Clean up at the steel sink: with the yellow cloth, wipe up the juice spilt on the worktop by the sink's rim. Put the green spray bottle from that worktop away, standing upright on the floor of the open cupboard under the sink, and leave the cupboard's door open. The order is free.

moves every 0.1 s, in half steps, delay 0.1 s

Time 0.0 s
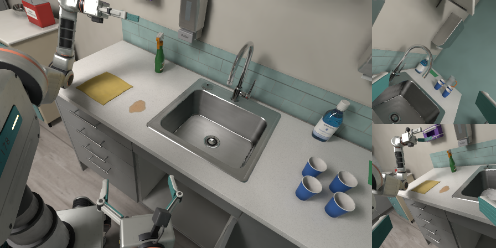C545 R484628327477520595597512521144e460662207 L457593485598507482486459410144e369667480

hold
L501508502499496504500
L499520504497492510492
L500540511494484519500
L498560518491476529492
L495588523489466536500
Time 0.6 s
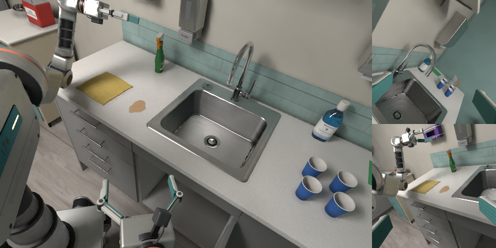C545 R484628327477520595597512521144e460662207 L457597486598513487493457410132e365667480

L489612529488458543490
L480636533488454545500
L469652537493454545489
L455662535502460540500
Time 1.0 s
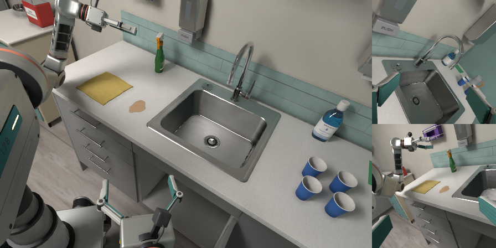C545 R484628327477520595597512521144e460662207 L455614491594533506522453415113e355668478

L443662535510468535490e420552431
L430660529517482530500e415562411
L418656527525494527493
L406646521528508530500
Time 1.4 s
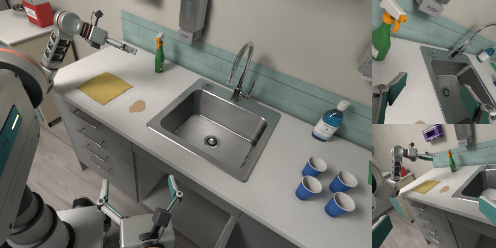C545 R484628327477520595597512521144e460662207 L448637496585547522542461418096e346675469

L395636514529520534500
L387620504527532541500
L383610499523542547500
L389604493518544549500e402440469
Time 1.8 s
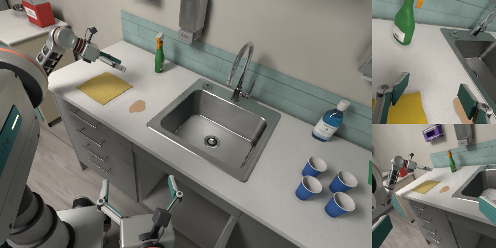C545 R484628327477520595597512521144e460662207 L433659498578558524540482410089e329680453

L403600490512544547500
L426592490509534537500
L453578493505524526500
L475558496
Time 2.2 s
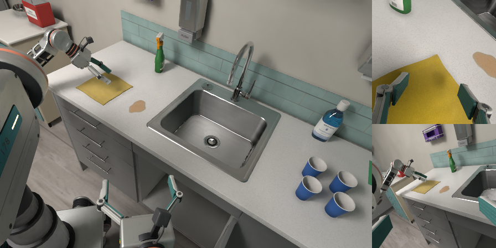C545 R484628327477520595597512521144e460662207 L416676497565575512519499402089e313670448

hold
hold
hold
hold
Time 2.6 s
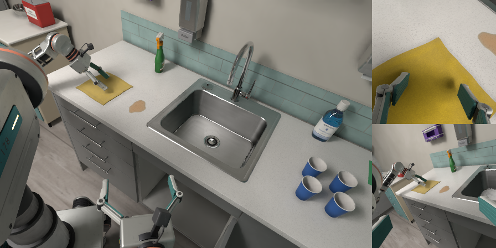C545 R484628327477520595597512521144e460662207 L414682497562578510516500401089e312670447

hold
L500502500
L500506500
L500510500
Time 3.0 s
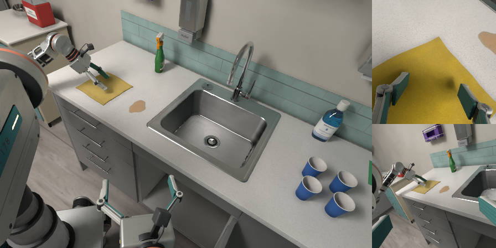C545 R484628327477520595597512521144e460662207 L414682497562578510516500401089e312670447

L500514500
L500514500
L500516500
L500516500
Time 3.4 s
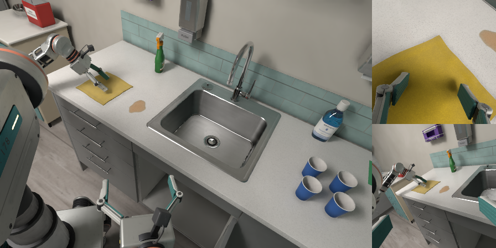C545 R484628327477520595597512521144e460662207 L414684497562578510516500401089e312671445

L500516500
L500516500
L500516500
L500516500
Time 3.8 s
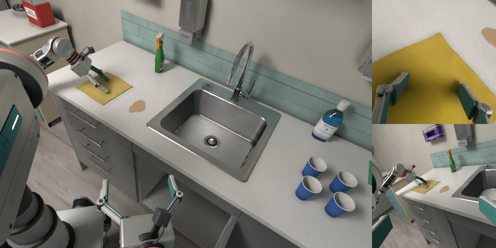C545 R484628327477520595597512521144e460662207 L414686497562578510516500401089e312672444

L500516500
L500500500
hold
hold
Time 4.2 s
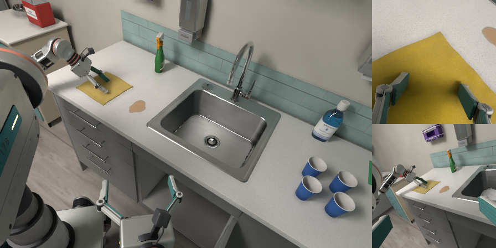C545 R484628326477520595597512521144e460662207 L414687497563577510516500401089e312672444

hold
hold
hold
L500502500500500500490
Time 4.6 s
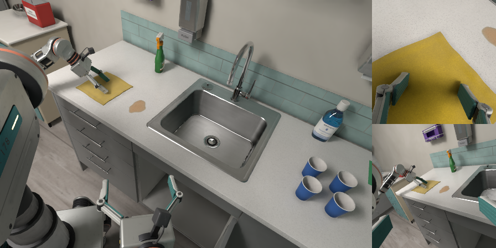C545 R484628327477520595597512521144e460662207 L414687497562578510516500401089e312671444

L501502497500500500490
L503504497500500500490
L505506496500500500490
L505506496498500501490
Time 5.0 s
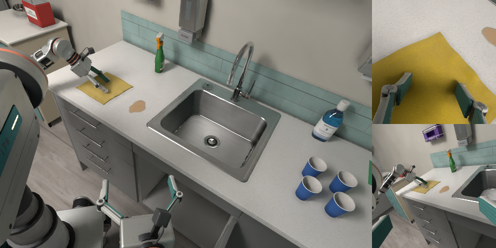C545 R484628327477520595597512521144e460662207 L414687497562577510516500401079e312672444

L507506495498500501490
L507508495498500501490
L507508495501500502490
L507508495501500502490
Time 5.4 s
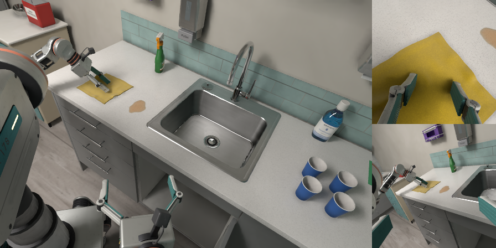C545 R484628326477520595597512521144e460662207 L415686496563577510516500401060e312672444

L507506495500500500490
L505506496498500501490
L507508495498500501490
L507506495498500501490
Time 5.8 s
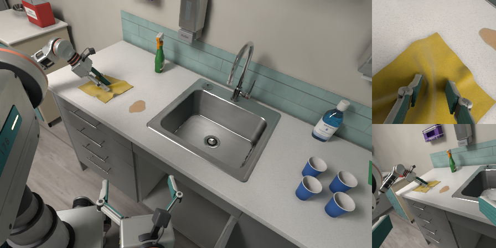C545 R484628326477520595597512521144e460662207 L415686495563577510516500401041e312672444

L507506495500500500490
L507506495500500500490
L507506495500500500490
L512506492498502501490
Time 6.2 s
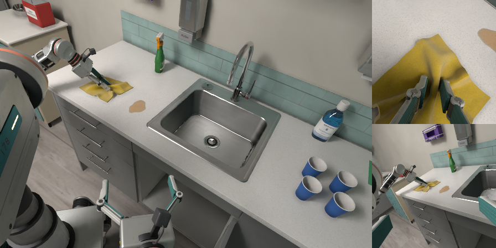C545 R484628326477520595597512521144e460662207 L416686495563577510516500401021e313672445

L524506479498506501491
L542504464500514500494
L561504444500520500500
L577504430500524500500
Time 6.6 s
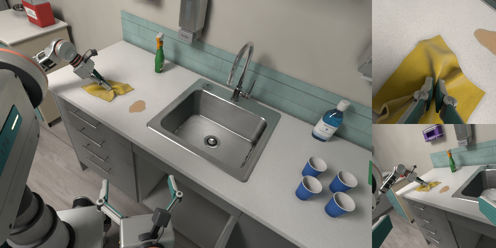C545 R484628327477520595597512521144e460662207 L419687492563577508513500401005e314672446

L590506419500528500500
L596506412498528501500
L601506409498528501490
L602506406498528501500
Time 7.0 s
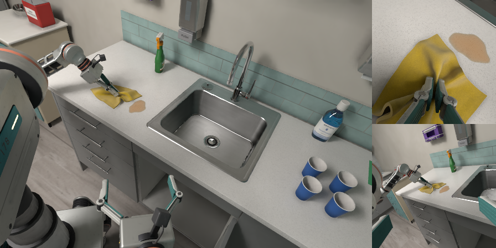C545 R484628327477520595597512521144e460662207 L432687481563577500500501400005e319672453

L602504406498528501500
L597504408498526501500
L587506418500522500500
L579506429
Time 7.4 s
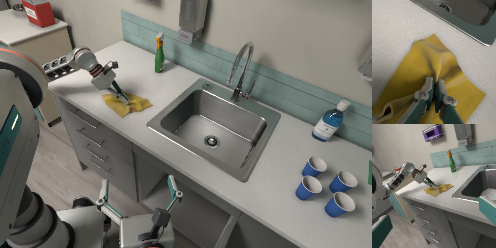C545 R484628327477520595597512521144e460662207 L449687465562578490484500401004e333670467

L576504441
L577504460497504499500
L580506486
L572506517
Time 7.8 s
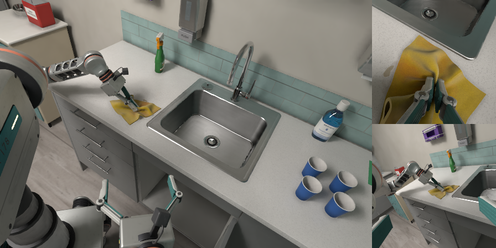C545 R484628327477520595597512521144e460662207 L461687457561578488480501402004e345668474

L555506546
L529506564
L495506568
L463506558
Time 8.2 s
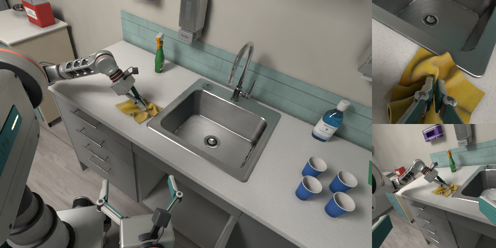C545 R484628326477520595597512521144e460662207 L468687463562578487479499402004e349666477

L437506533
L430506502
L444508467
L470508445
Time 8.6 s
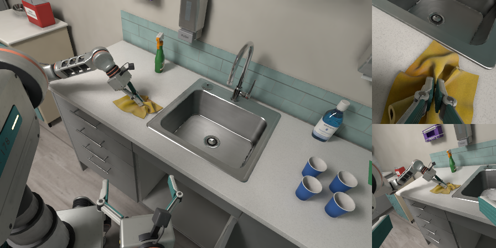C545 R484628326477520595597512521144e460662207 L462687468563577487480500402004e342667474

L507506436
L539508443499502503500
L563508467
L564506496
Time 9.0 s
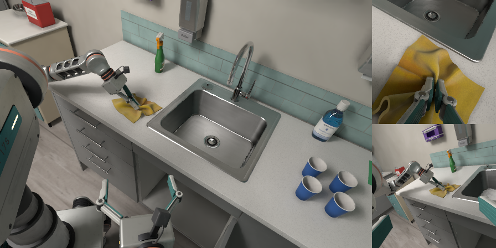C545 R484628327477520595597512521144e460662207 L460687460562577488480501402004e341668473

L545506531
L517506553
L480506562
L448506561500498500500
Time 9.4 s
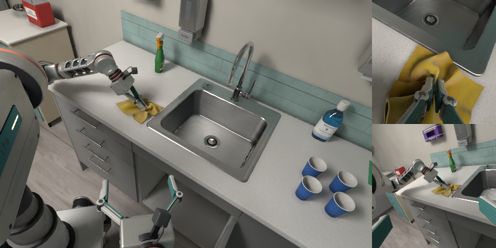C545 R484628326477520595597512521144e460662207 L467687462562577487479500402004e347666477

L418506561501492502500
L398508564501486502500
L386508568501480502500
L383508570501478502500
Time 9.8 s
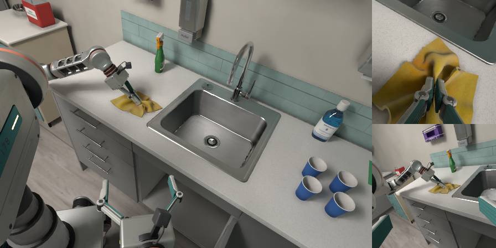C545 R484628326477520595597512521144e460662207 L455687472563577489483500401004e334668469

L381508570501474504500
L381508570499474504500
L379508571499472504500
L383508570499472504500
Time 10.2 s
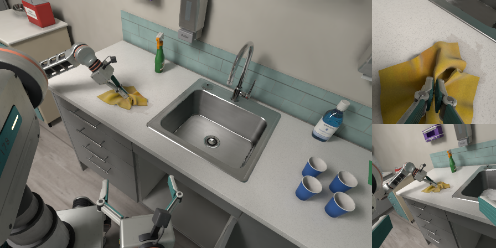C545 R484628326477520595597512521144e460662207 L440687481564577497494500400004e324669460

L389508565499474504500
L400508559499476503500
L414508552501480502500
L432508541501482502500
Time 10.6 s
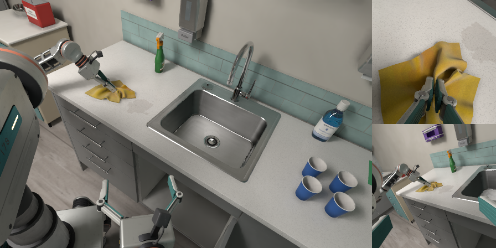C545 R484628326477520595597512521144e460662207 L421687492564577505509500400004e312669448

L453508530
L472508516
hold
hold
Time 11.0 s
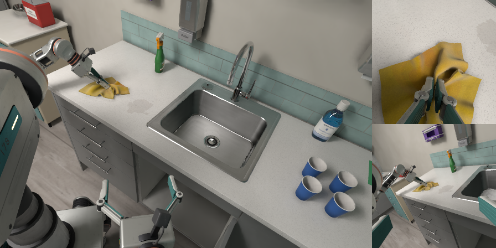C545 R484628326477520595597512521144e460662207 L414687496563577509515500401004e310668445

hold
hold
L497504503499498503540
L497502503499498503540
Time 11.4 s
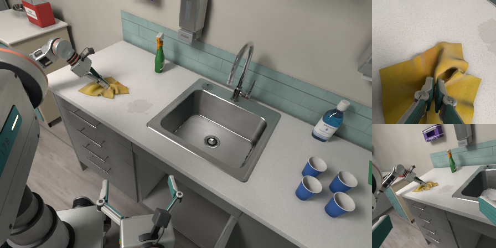C545 R484628326477520595597512521144e460662207 L414687497563577510515500401004e309668445

L497500503499498503540
L501496502501500502540
L506486504501508504530
L514468510503520508500
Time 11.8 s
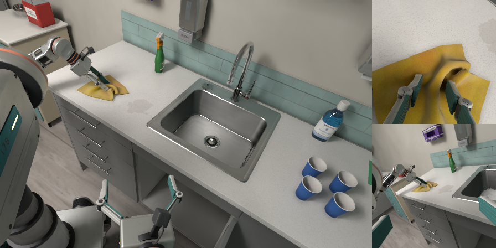C545 R484628327477520595597512521144e460662207 L414686497562578510515500401059e309667446

L528438520505534513500
L546412528506548517500e552416632
L570390535507558514500e584404652
L593378539504564511500e608394654
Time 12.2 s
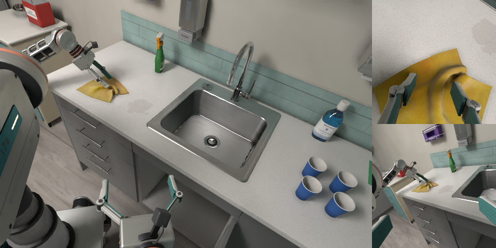C545 R484628327477520595597512521144e460662207 L418677500558582501497503400064e316656464

L611372537498564501500
L625374534490564489500
L631382527481560471500
L634390524474552452500
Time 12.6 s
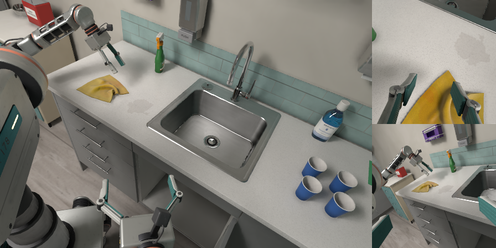C545 R484628327477520595597512521144e460661206 L435657506554581479462501407063e336638484

L634396524473540435500
L631402523473524425500
L634408518476506421500
L638414510476490421500
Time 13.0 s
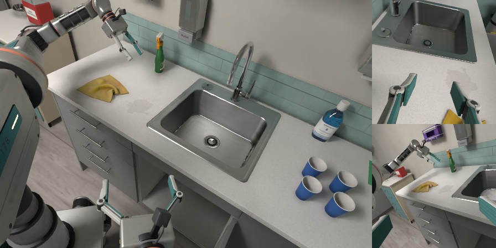C545 R484628327477520595597512521144e460661206 L456641509569557454443504418064e349632491

L635428503476478428500e518540496
L628442501475468437500e512552492
L615462501474460446500e506564487
L605476503473454454500e504574482
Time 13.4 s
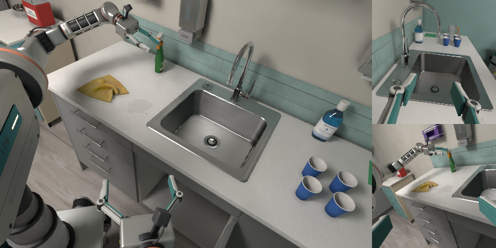C545 R484628327477520595597512521144e460662207 L475631509586526456451513414064e352635491

L592492507474450463500
L581500511474448469500
L569506514477446470500
L556506514477446472500
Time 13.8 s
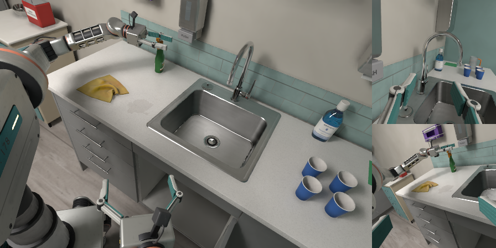C545 R484628327477521595597512521144e460662207 L490628511597502476476509403064e353644489

L543502512479444471500
L531494510482444473500
L518486508484444472500e502486506
L506480506485444471500e512480510
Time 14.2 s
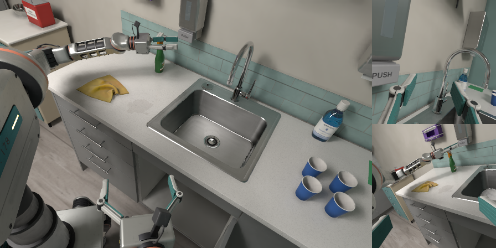C545 R484628327477520595597512521144e460662207 L499628514598486510510499400064e354648488

L494478508487444475500e520486510
L483476511489442481500
L473474514489440487500
L466478517490440495500
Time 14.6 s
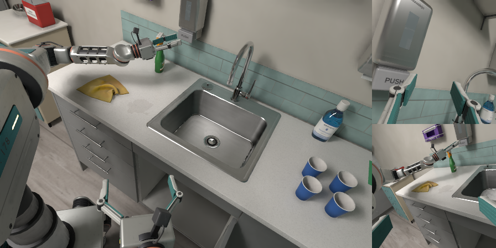C545 R484628327477520595597512521144e460662207 L499624515588475539538489408063e357646489

L461484522489438504500
L455492529486438514500
L450498533483440523500
L448502538479442531500
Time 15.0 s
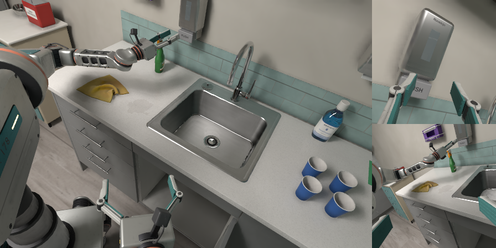C545 R484628327477520595597512521144e460662207 L494621518573478564562484423064e363649489

L445504543472444535500
L444504546464448536500
L446504545453452536500
L450506544446456534500
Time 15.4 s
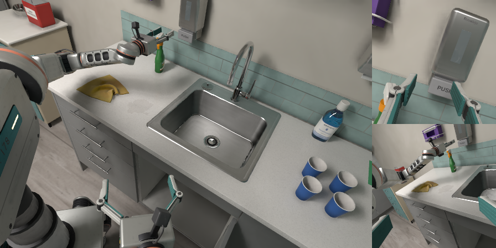C545 R484628327477520595597512521144e460662207 L484622526549502587587489451064e380657486

L458506538437462533500
L467506533432468531500
L478508523432476531500
L488508515435484527500
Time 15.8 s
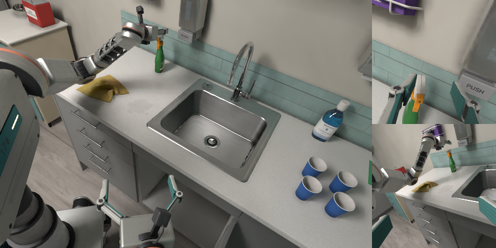C545 R484628327477520595597512521144e460662207 L478622532530533589595492471064e399660480

L496508506447492523500
L501508502460496519500
L502506499475498513500
hold
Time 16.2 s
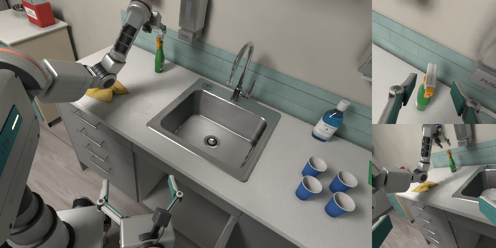C545 R484628327477520595597512521144e460662207 L476624534517564575598499479064e426654469

L500502500
hold
hold
hold
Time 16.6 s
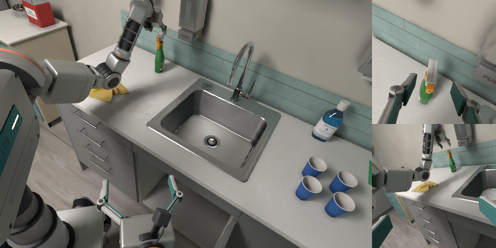C545 R484628327477520595597512521144e460662207 L476624534515567573598500479064e428653468

L501510508
L503522520
L504536535
L507548549
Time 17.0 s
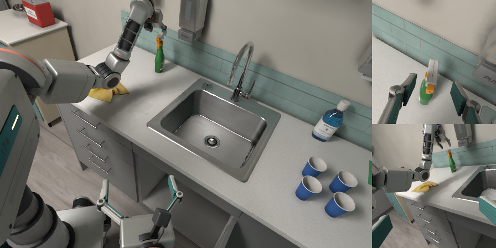C545 R484628327477520595597512521144e460662207 L476625535515567573598500479063e426653469

L508556557
L510560562
L511560562
L511556560499502498460
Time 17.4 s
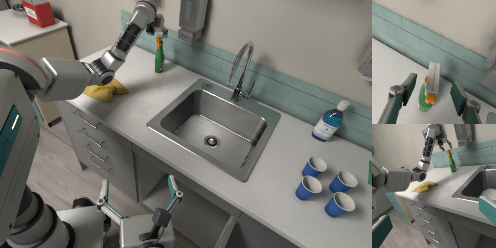C545 R484628327477520595597512521144e460662207 L478634544515567573598501480063e415653477

L510546552501502497460
L508536540502502499460
L504522524502500499460
L502512512500500500467
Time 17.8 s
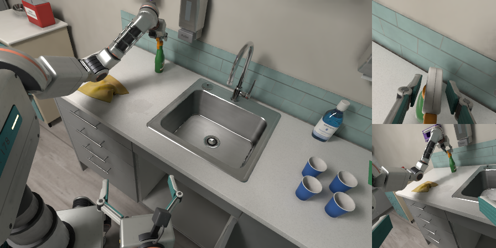C545 R484628327477520595597512521144e460662207 L479641552515567573598500479023e410652480

hold
hold
hold
L503508503
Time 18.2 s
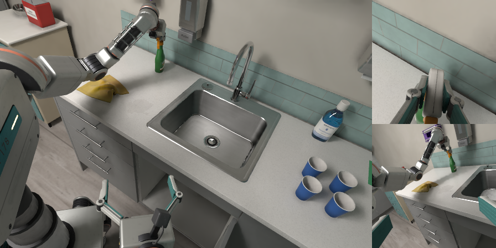C545 R484628326477520595597512521144e460662207 L479641553515567573598500480023e410652480

L503500503
L503488503
L503470501
L500454500
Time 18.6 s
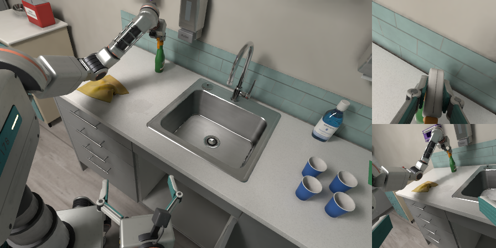C545 R484628327477520595597512521144e460662207 L480641553515567572598501479023e411651480

L499454496
L499466496
L499484498
hold
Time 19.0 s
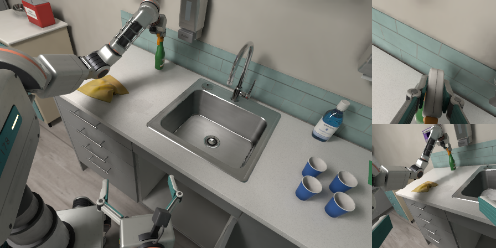C545 R484628327477520595597512521144e460662207 L480635553515567572598500479023e413648480

hold
hold
hold
hold
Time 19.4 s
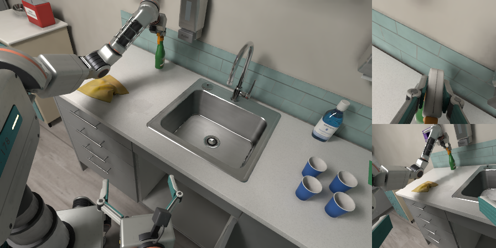C545 R484628327477520595597512521144e460662207 L480635553515567573598500479023e413648480

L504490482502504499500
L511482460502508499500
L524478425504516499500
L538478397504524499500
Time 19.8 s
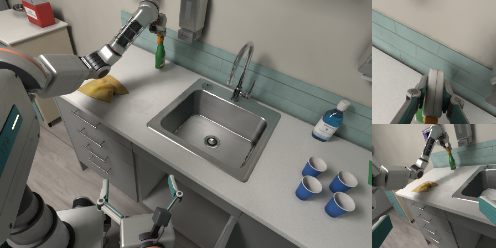C545 R484628327477520595597512521144e460662207 L481634550517567572597500477023e415650479

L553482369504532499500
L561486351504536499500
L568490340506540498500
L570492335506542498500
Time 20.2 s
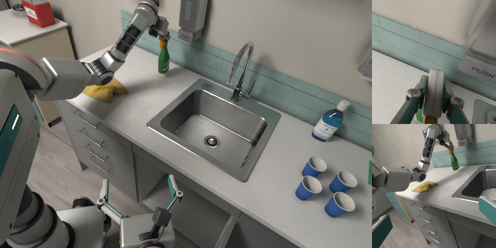C545 R484628327477520595597512521144e460662207 L487632533528566570593500463023e419655474

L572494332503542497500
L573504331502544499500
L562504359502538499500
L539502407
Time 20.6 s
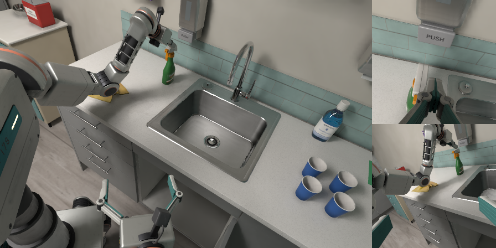C545 R484628327477520595597512521144e460662207 L499630504546563563581500441000e428663461

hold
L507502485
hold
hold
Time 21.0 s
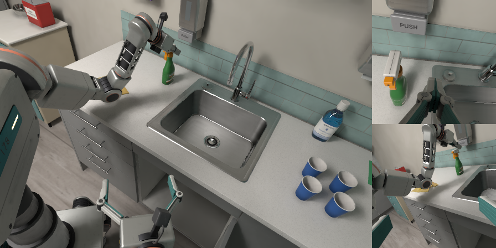C545 R484628327477520595597512521144e460662207 L503630496550562560576500435000e430664459

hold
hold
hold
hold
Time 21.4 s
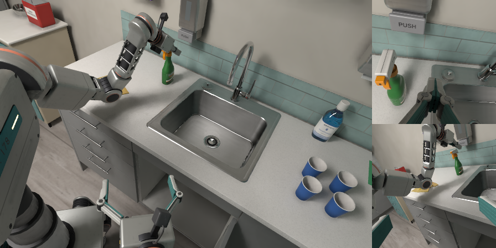C545 R484628327477520595597512521144e460662207 L503631496551563559576500435000e430664458

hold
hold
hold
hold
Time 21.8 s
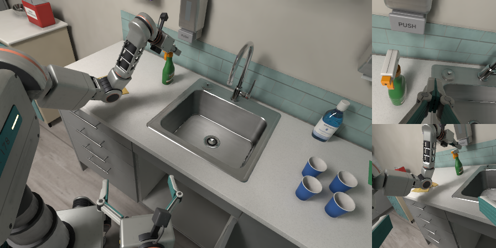C545 R484628327477520595597512521144e460662207 L503631496551563559576500435000e430664458

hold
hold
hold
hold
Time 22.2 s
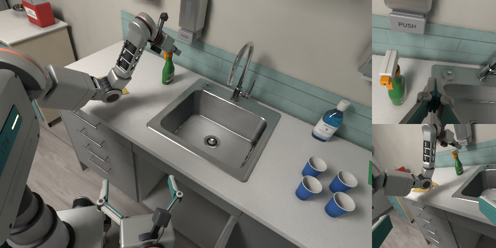C545 R484628327477520595597512521144e460662207 L503631496551563559576500435000e430664458

L491488505501496497540
L483476511505492496540
L467460520508484493540
L451452530510478492540
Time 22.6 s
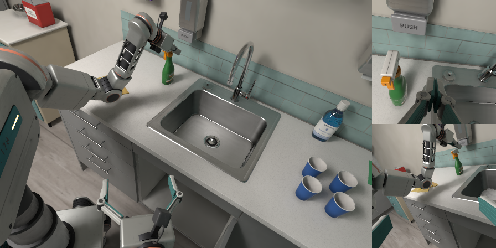C545 R484628327477520595597512521144e460662207 L501629497550561561577500437021e430663458

L435460544509472495529
L427478556505470496500
L437512567499472503500
L457542577491478505500
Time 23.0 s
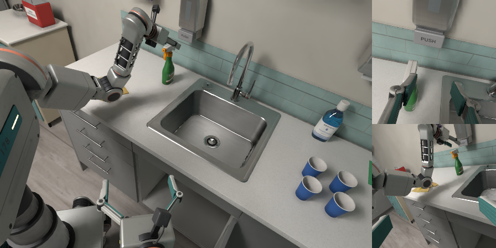C545 R484628327477520595597512521144e460662207 L492623503543557570585500448063e430663459

L486564579488486508500
L507572580486492507500
L520572574487496507500
L524566566489498504460
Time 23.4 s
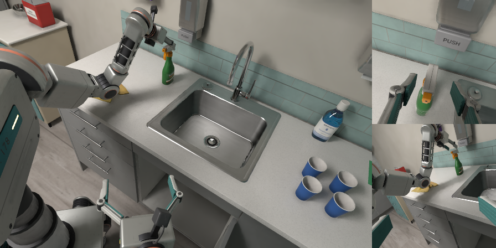C545 R484628327477520595597512521144e460662207 L489631514535562570589500455063e424663464

L523554551492500503460
L518540538494500502460
L513524523498502501460
L507516513498502501490
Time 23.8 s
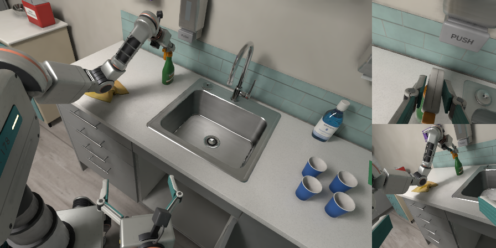C545 R484628326477520595597512521144e460662207 L493640524533566567590500456023e418661471

L505516507498502501490
L504516505498500501490
hold
L505514502
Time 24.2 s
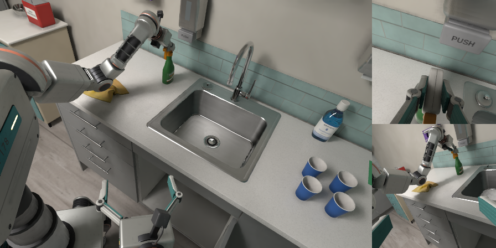C545 R484628326477520595597512521144e460662207 L493640524533566567590500456023e417660472

L505506502
L505494502
L503476503
L503460501
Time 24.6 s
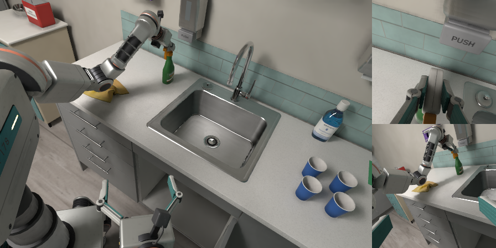C545 R484628326477520595597512521144e460662207 L493640525533567567590500456023e418660471

L500458500
L499468496
L499482496
L499492498
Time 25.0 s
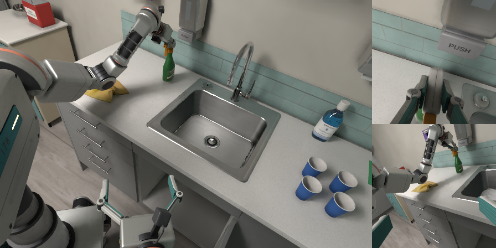C545 R484628327477520595597512521144e460662207 L493635525533567566590500456023e421657471

hold
hold
hold
hold
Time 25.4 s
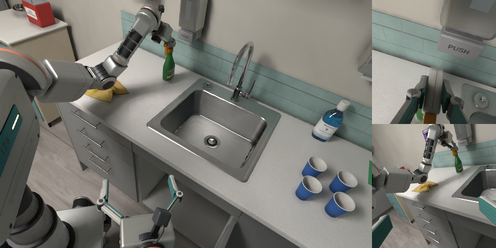C545 R484628327477520595597512521144e460662207 L493634525533567567590500456023e421657471

L507488483500504500500
L514480463500508500500
L531476434502514499500
L548478408502520499500
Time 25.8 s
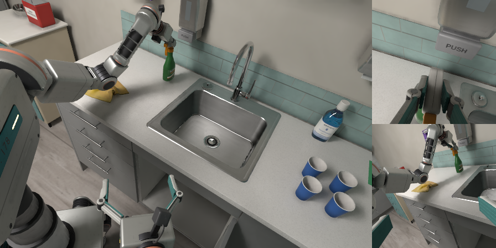C545 R484628327477520595597512521144e460662207 L495633522534567565589500454023e424657469

L562484382502526499500
L573488366500532500500
L577490353500536500500
L580492348500538500500
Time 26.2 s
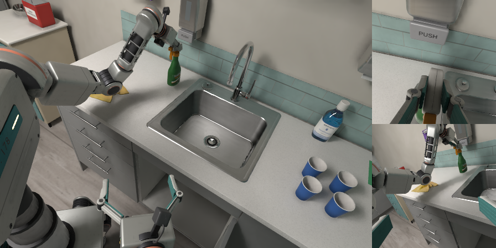C545 R484628327477520595597512521144e460662207 L504631504543567560581500442023e433659459

L576492345500540500500
L576492343499540498500
L571490343499542498500
L569490342499544498500
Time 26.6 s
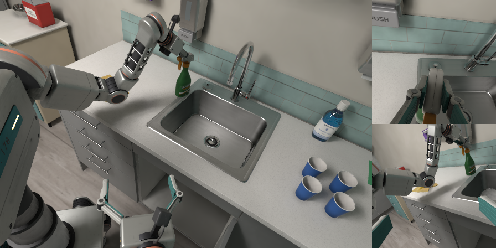C545 R484628327477520595597512521144e460662207 L516630480555567550567500426023e441660448

L562488340502546499500
L556486337502548499500
L551482335500550500500
L544480333499550498500
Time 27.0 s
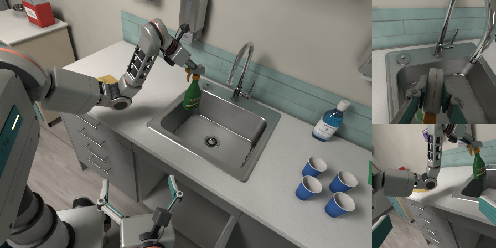C545 R484628327477520595597512521144e460662207 L525629458564567537550501413023e445660442

L537478332499552498500e530490442
L530476330499554498500e527488450
L522474329501556497500e519474487
L515474327499558498500e509456531
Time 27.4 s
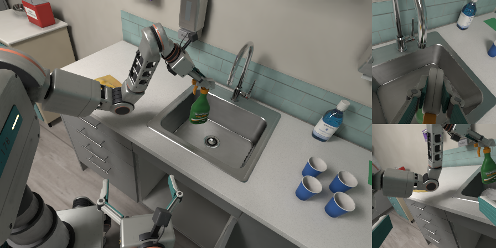C545 R484628327477520595597512521144e460662207 L532626432572567518524500403023e450658433

L505478330500558500500e507454538
L495482332500558500500e513466508
L488490330500558500500e518484474
L480496326499556498500e518500449
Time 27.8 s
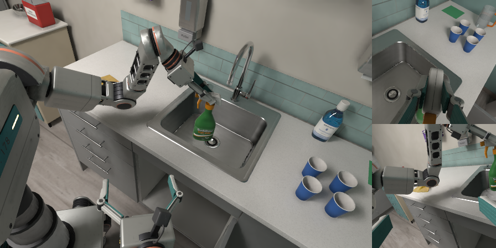C545 R484628327477520595597512521144e460662207 L534622406574567496494500400023e452651436

L473504329499554498500e514512440
L463516333499552498500e508524433
L456536342499546498500e499540432
L453558351499540498500e488558432
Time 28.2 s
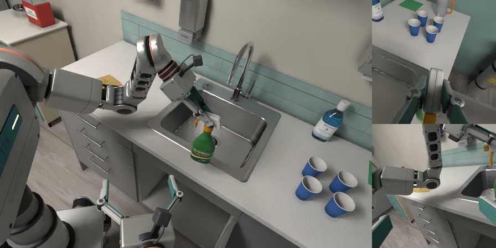C545 R484628327477520595597512521144e460661207 L529624376570566472462501408023e454654424

L454584366500530500500e474576433
L458604383498522501500e461590438
L468626405e445600447
L477640425498504501500e433604460
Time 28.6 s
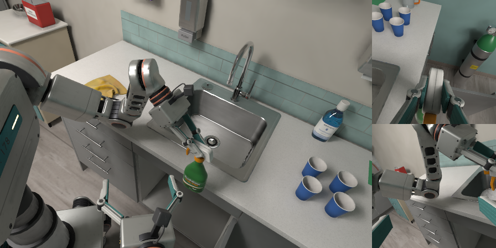C545 R484628327477520595597512521144e460662207 L522637355565565461447501415023e449667414

L490652448501496502500e423600475
L501656466501490502500e419590489
L508650482501486502500e425576499
L513638493501484502500e434562507
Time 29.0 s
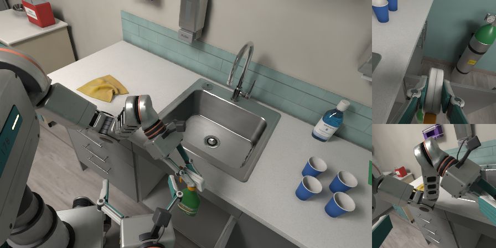C545 R484628327477520595597512521144e460661207 L521661346566565462449501414023e437682411

L515612501501486502500e450544507
L512584504501490502500e464528506
L508550506501494502500
hold
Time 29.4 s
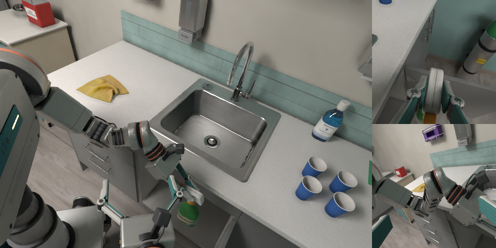C545 R484628327477520595597512521144e460661207 L523678345568565466455501411023e430688412

hold
hold
hold
hold
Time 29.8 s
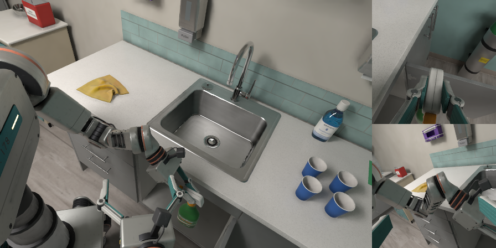C545 R484628327477520595597512521144e460661207 L524680346568566467456500410023e429688412

L498512501501490502500
L497530503501478504500
L496562506501462504500
L494588508499450503500
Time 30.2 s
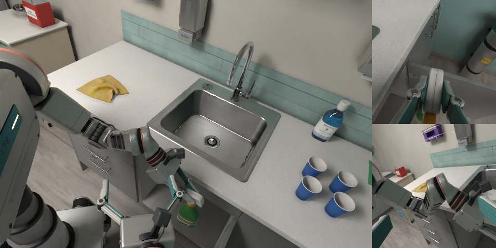C545 R484628327477520595597512521144e460661207 L524682346568567470460500409023e429689411

L494616513499440503500
L493636515499436503500
L492650520501438502500
L491656522500444500500
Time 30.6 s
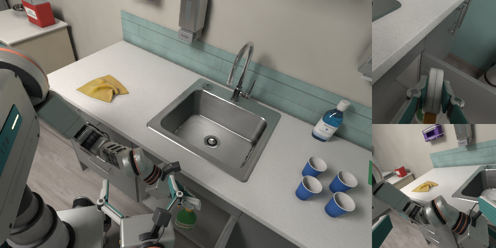C545 R484628327477520595597512521144e460661207 L524702348574567494492500400023e419696403

L492654526500456500500
L495646527500466500500
L496624525500478500500
L499598522501486502500
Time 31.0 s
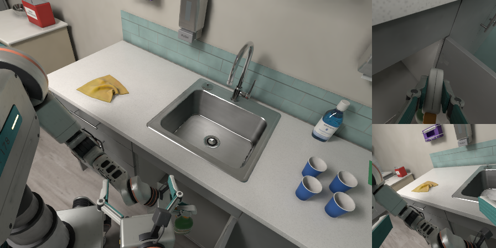C545 R484628327477521595597512521144e460661207 L523725352574566512516500401023e414698401

L498562513
L499532509
hold
hold
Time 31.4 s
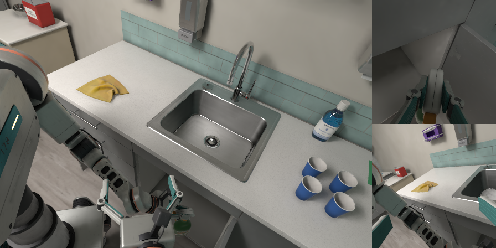C545 R484628327477520595597512521144e460661207 L523736354573567515521500402023e414699401

hold
hold
hold
R500508500e501504497 L497506499e501508504
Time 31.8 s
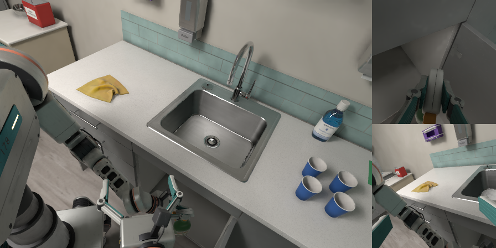C545 R484628327477520595597512521144e460661207 L523736354572567516521500402023e414699401

R500520500e502512493 L497518499e501520504
R500536500e503526490 L497536499e501538502
R502552499501500502500e502540489 L497552499500500500500e500552500
R502568499e502550489 L496568499e498562501
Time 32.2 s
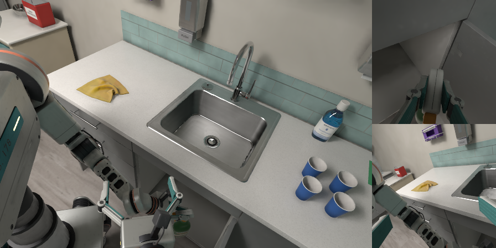C545 R485632327477520595597512521144e460665205 L523740354572567516521500402023e414703402

R503572501e503556490 L495570498e498566501
R503568501499500503500e506556492 L496568499499500503500e498568501
R502564499e508556493 L496562499e500568500
R502560499e510558492 L496560499e500568500
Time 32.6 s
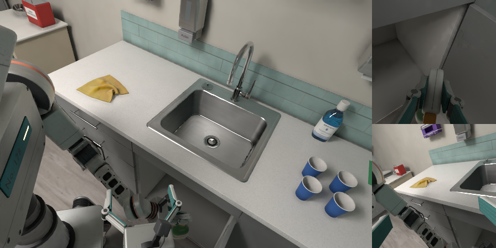C545 R485641327477520595597513521144e460671204 L522750354572567515521500402023e414711402

R500560500e511558494 L495560498e500570500
R501560502e513560493 L496560499e500570500
R501560502e513560493 L496560499e499570498
R500560500e513558493 L497558499e499570498
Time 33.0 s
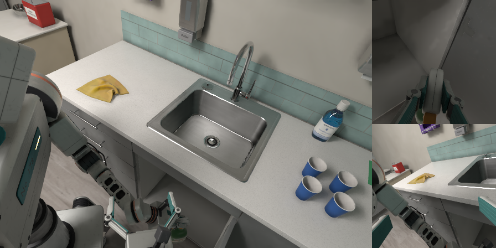C545 R485652327477521595597514521144e462682203 L521761354571568515521500402023e414724402

R500556500e514558493 L500554500500500500500e501570497
R500556500e516558492 L499552498e501570497
R500554500e516558492 L500550500e501572496
R497554499e516558490 L501550502e501572496
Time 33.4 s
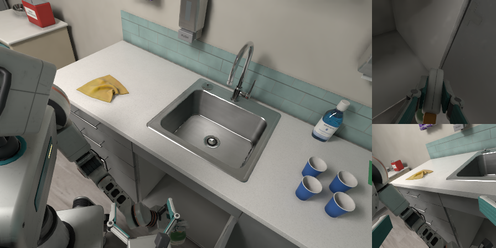C545 R485661327477521595597513521144e464691201 L521770354571569515521500402023e414735401

R497548499e520556491 L503542501501500497500e501572496
R496536499501500497500e525552493 L504530501e502570493
R496518499e521534494 L509512501501500496500e502550493
Re513516495 L509498501
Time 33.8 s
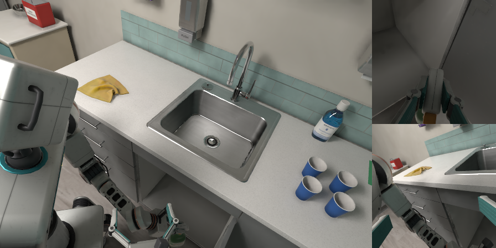C545 R485668327477521595597513521144e468699200 L522777354572568515521501402023e414746400

R493498498501498497500
R496500499 L499496498499500498500
hold
hold
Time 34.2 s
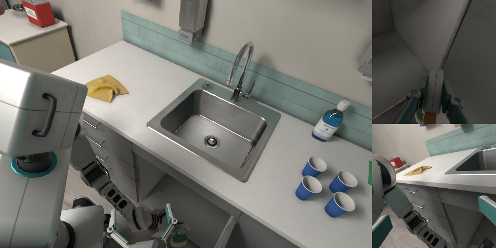C545 R484668326477521595597511521144e469699200 L523776354573567515521500402023e414747400

hold
hold
L510510511500494500500e517496507
L525520523500488500500e533492509
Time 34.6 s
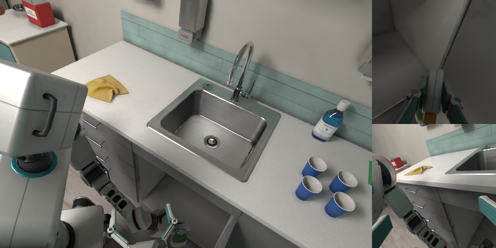C545 R484668327477521595597512521144e469700200 L523777354573567515521500402023e415747400

L545538543500478500500e556484514
L557552558500470500500e569478514
L563564575500464500500e581472518
L565568587500460500500e582468515
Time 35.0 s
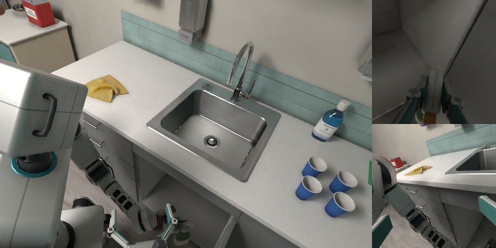C545 R484668327477521595597512521144e469700200 L530783361570567524533500405023e424744403

L561572599501460502500e580466516
L553572606501460502500e567468510
L542572612499462503500
L533572616500466500500
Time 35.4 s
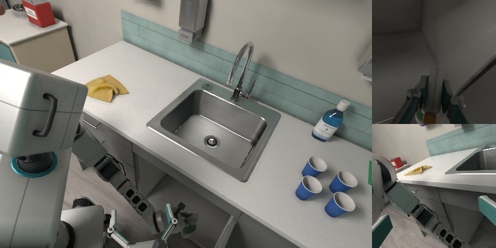C545 R484668327477521595597512521144e469700200 L540795376563567539552500415023e436739405

L521572618500468500500
L509572620500472500500
L496572620499476503500
L489572619501478502500
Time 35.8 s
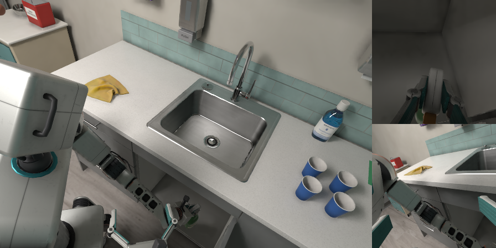C545 R484668327477521595597512521144e469700200 L544806394556567549566500425023e440737407

L482574609501482502500
L477574595500486500500
L479566571
L485552546
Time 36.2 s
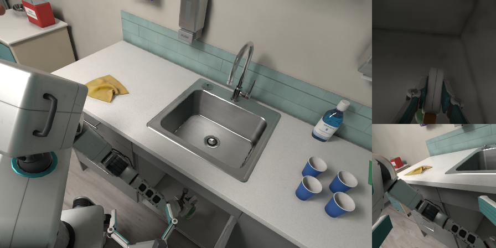C545 R484668327477521595597512521144e469700200 L541818411551567554573500432023e441736410

L489532523
L493516511
hold
hold
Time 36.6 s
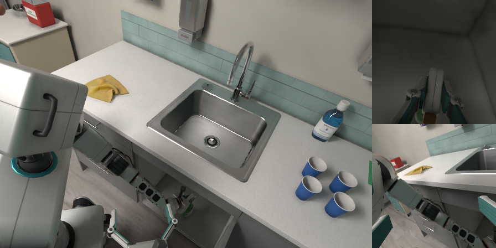C545 R484668327477521595597512521144e469700200 L540824415550567554574500432023e441736410

hold
hold
hold
L501498497e496502482
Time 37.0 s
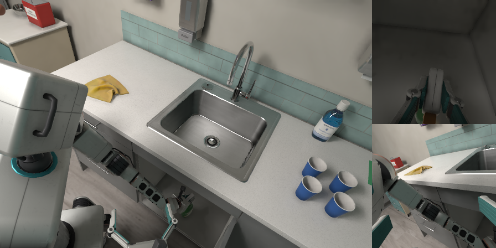C545 R484668327477521595597512521144e469700200 L540824416550567554574500432023e441736410

Le490506472
Le483510466
Le482512466
Le482512466
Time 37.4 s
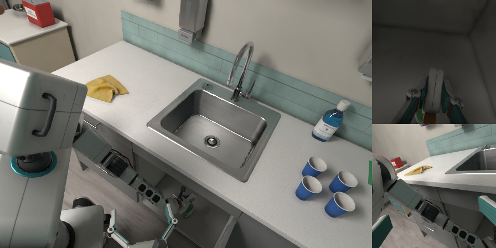C545 R484668327477520595597512521144e468700200 L540824415550567554574500432023e439737406

Le483510466
Le485508463
Le487506462
Le487506462
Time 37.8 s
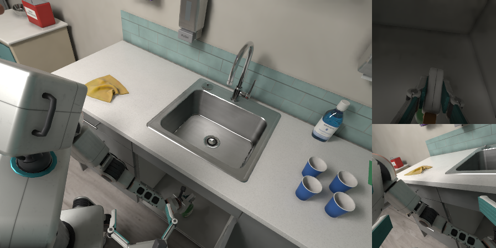C545 R484668327477521595597512521144e468699200 L540824415550567554574500432023e437738400

L498500501e492502467
L498504501e500500477
L498508501e506496487
L499512498e513494493
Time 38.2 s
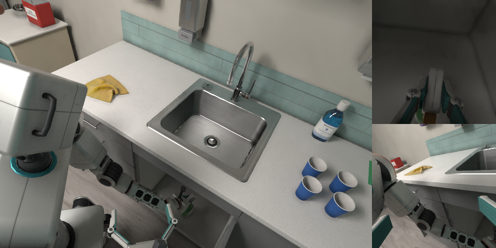C545 R484668327477521595597512521144e468699200 L540825416550567554574500432023e436738396

L499514498e516494498
L498498501500500500500e498502501
Le492506503
hold
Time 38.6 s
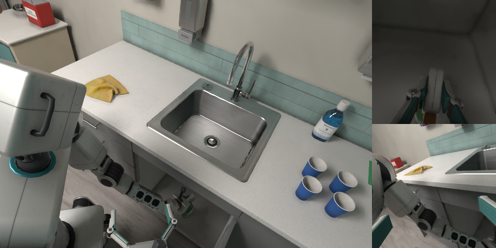C545 R484669327477521595597512521144e468700200 L540825415550567555574500432023e437737396

hold
L500498500
hold
hold
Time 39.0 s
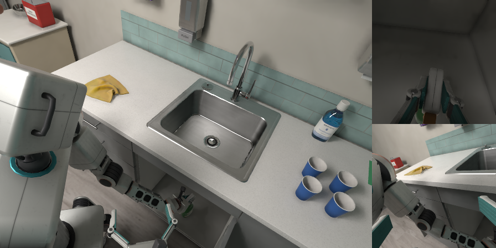C545 R484669327477520595597512521144e468699200 L540825415550567555574500432023e436738396

hold
Le505500513
Le506500523
Le508500529
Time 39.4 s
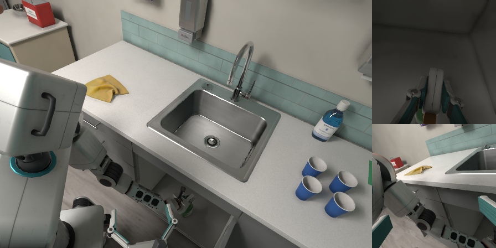C545 R484669327477520595597512521144e468699200 L540825415550567555574500432023e437737397

L500500500500500500540
L499498498500500500540e506500521
L497496499500500500540e500502519
L497496497500500500540
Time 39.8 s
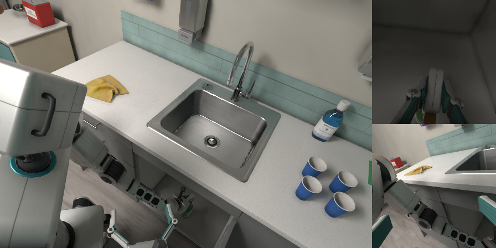C545 R484668327477520595597512521144e468699200 L540825415550567555574500432024e438737400

L494498496
L494494494
L495486491
L492466488500498500500
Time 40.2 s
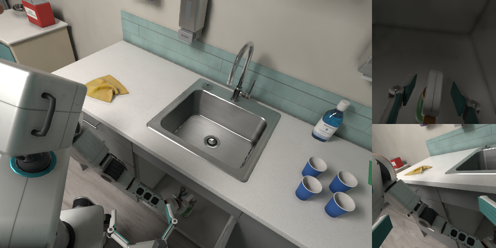C545 R484669327477521595597512521144e468699200 L539824415550567555574500432064e437738402

L492438484
L492408471500502500500
L491388458500510500500
L489384438500520500500e438528510
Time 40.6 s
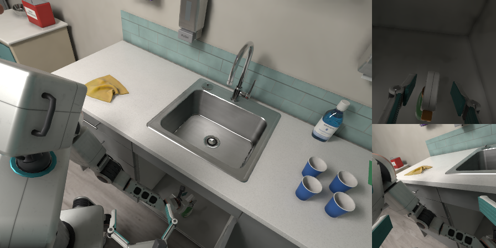C545 R484668327476520595597512521144e468699200 L538814411550567554573500432064e429742402

L482392419502532499500e438526516
L476412402502542499500
L470430394502548499500
L469448394500548500500
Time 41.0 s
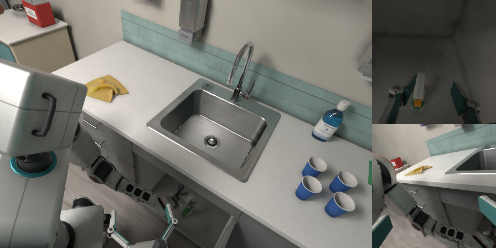C545 R484668327476520595597512522144e468700200 L535798399559567545561500421064e419746405

L469462401500544500500
L472474416500538500500
L477482436500530500500
L485490459500520500500
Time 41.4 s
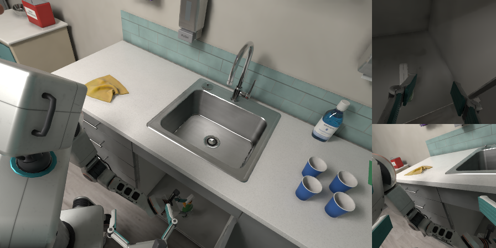C545 R484668327476520595597512521144e468700200 L530792384567567530541500409064e413748408

hold
hold
hold
hold
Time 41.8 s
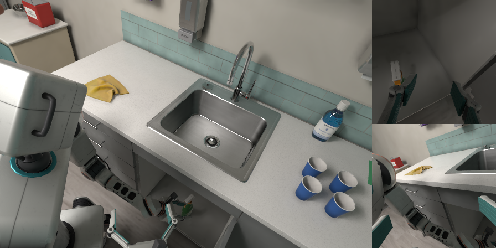C545 R484668327477520595597512521144e468700200 L529791380569567526535500406064e412748409

hold
L500500500
hold
hold
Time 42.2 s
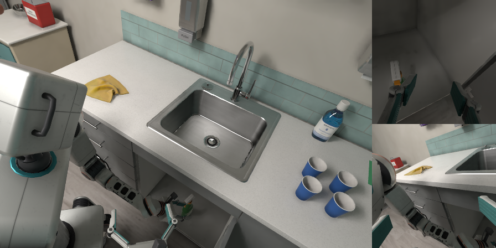C545 R484668327477521595597512521144e468700200 L529791380569567526535500406064e412748409

hold
hold
hold
hold
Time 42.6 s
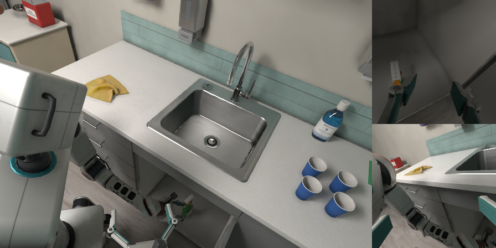C545 R484668327477521595597512521144e468699200 L529791380569567526535500406064e412748409

hold
hold
hold
hold
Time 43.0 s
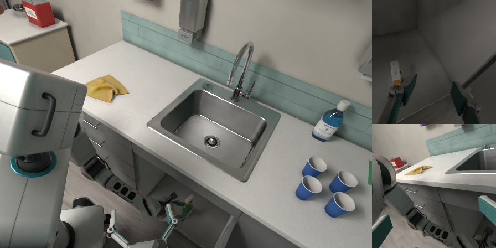C545 R484668327477521595597512521144e468699200 L529791380569567526535500406064e412748409

hold
hold
hold
hold
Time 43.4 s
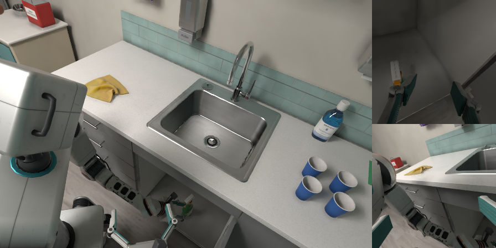C545 R484668327477521595597512521144e468699200 L529791380569567526535500406064e412748409

done
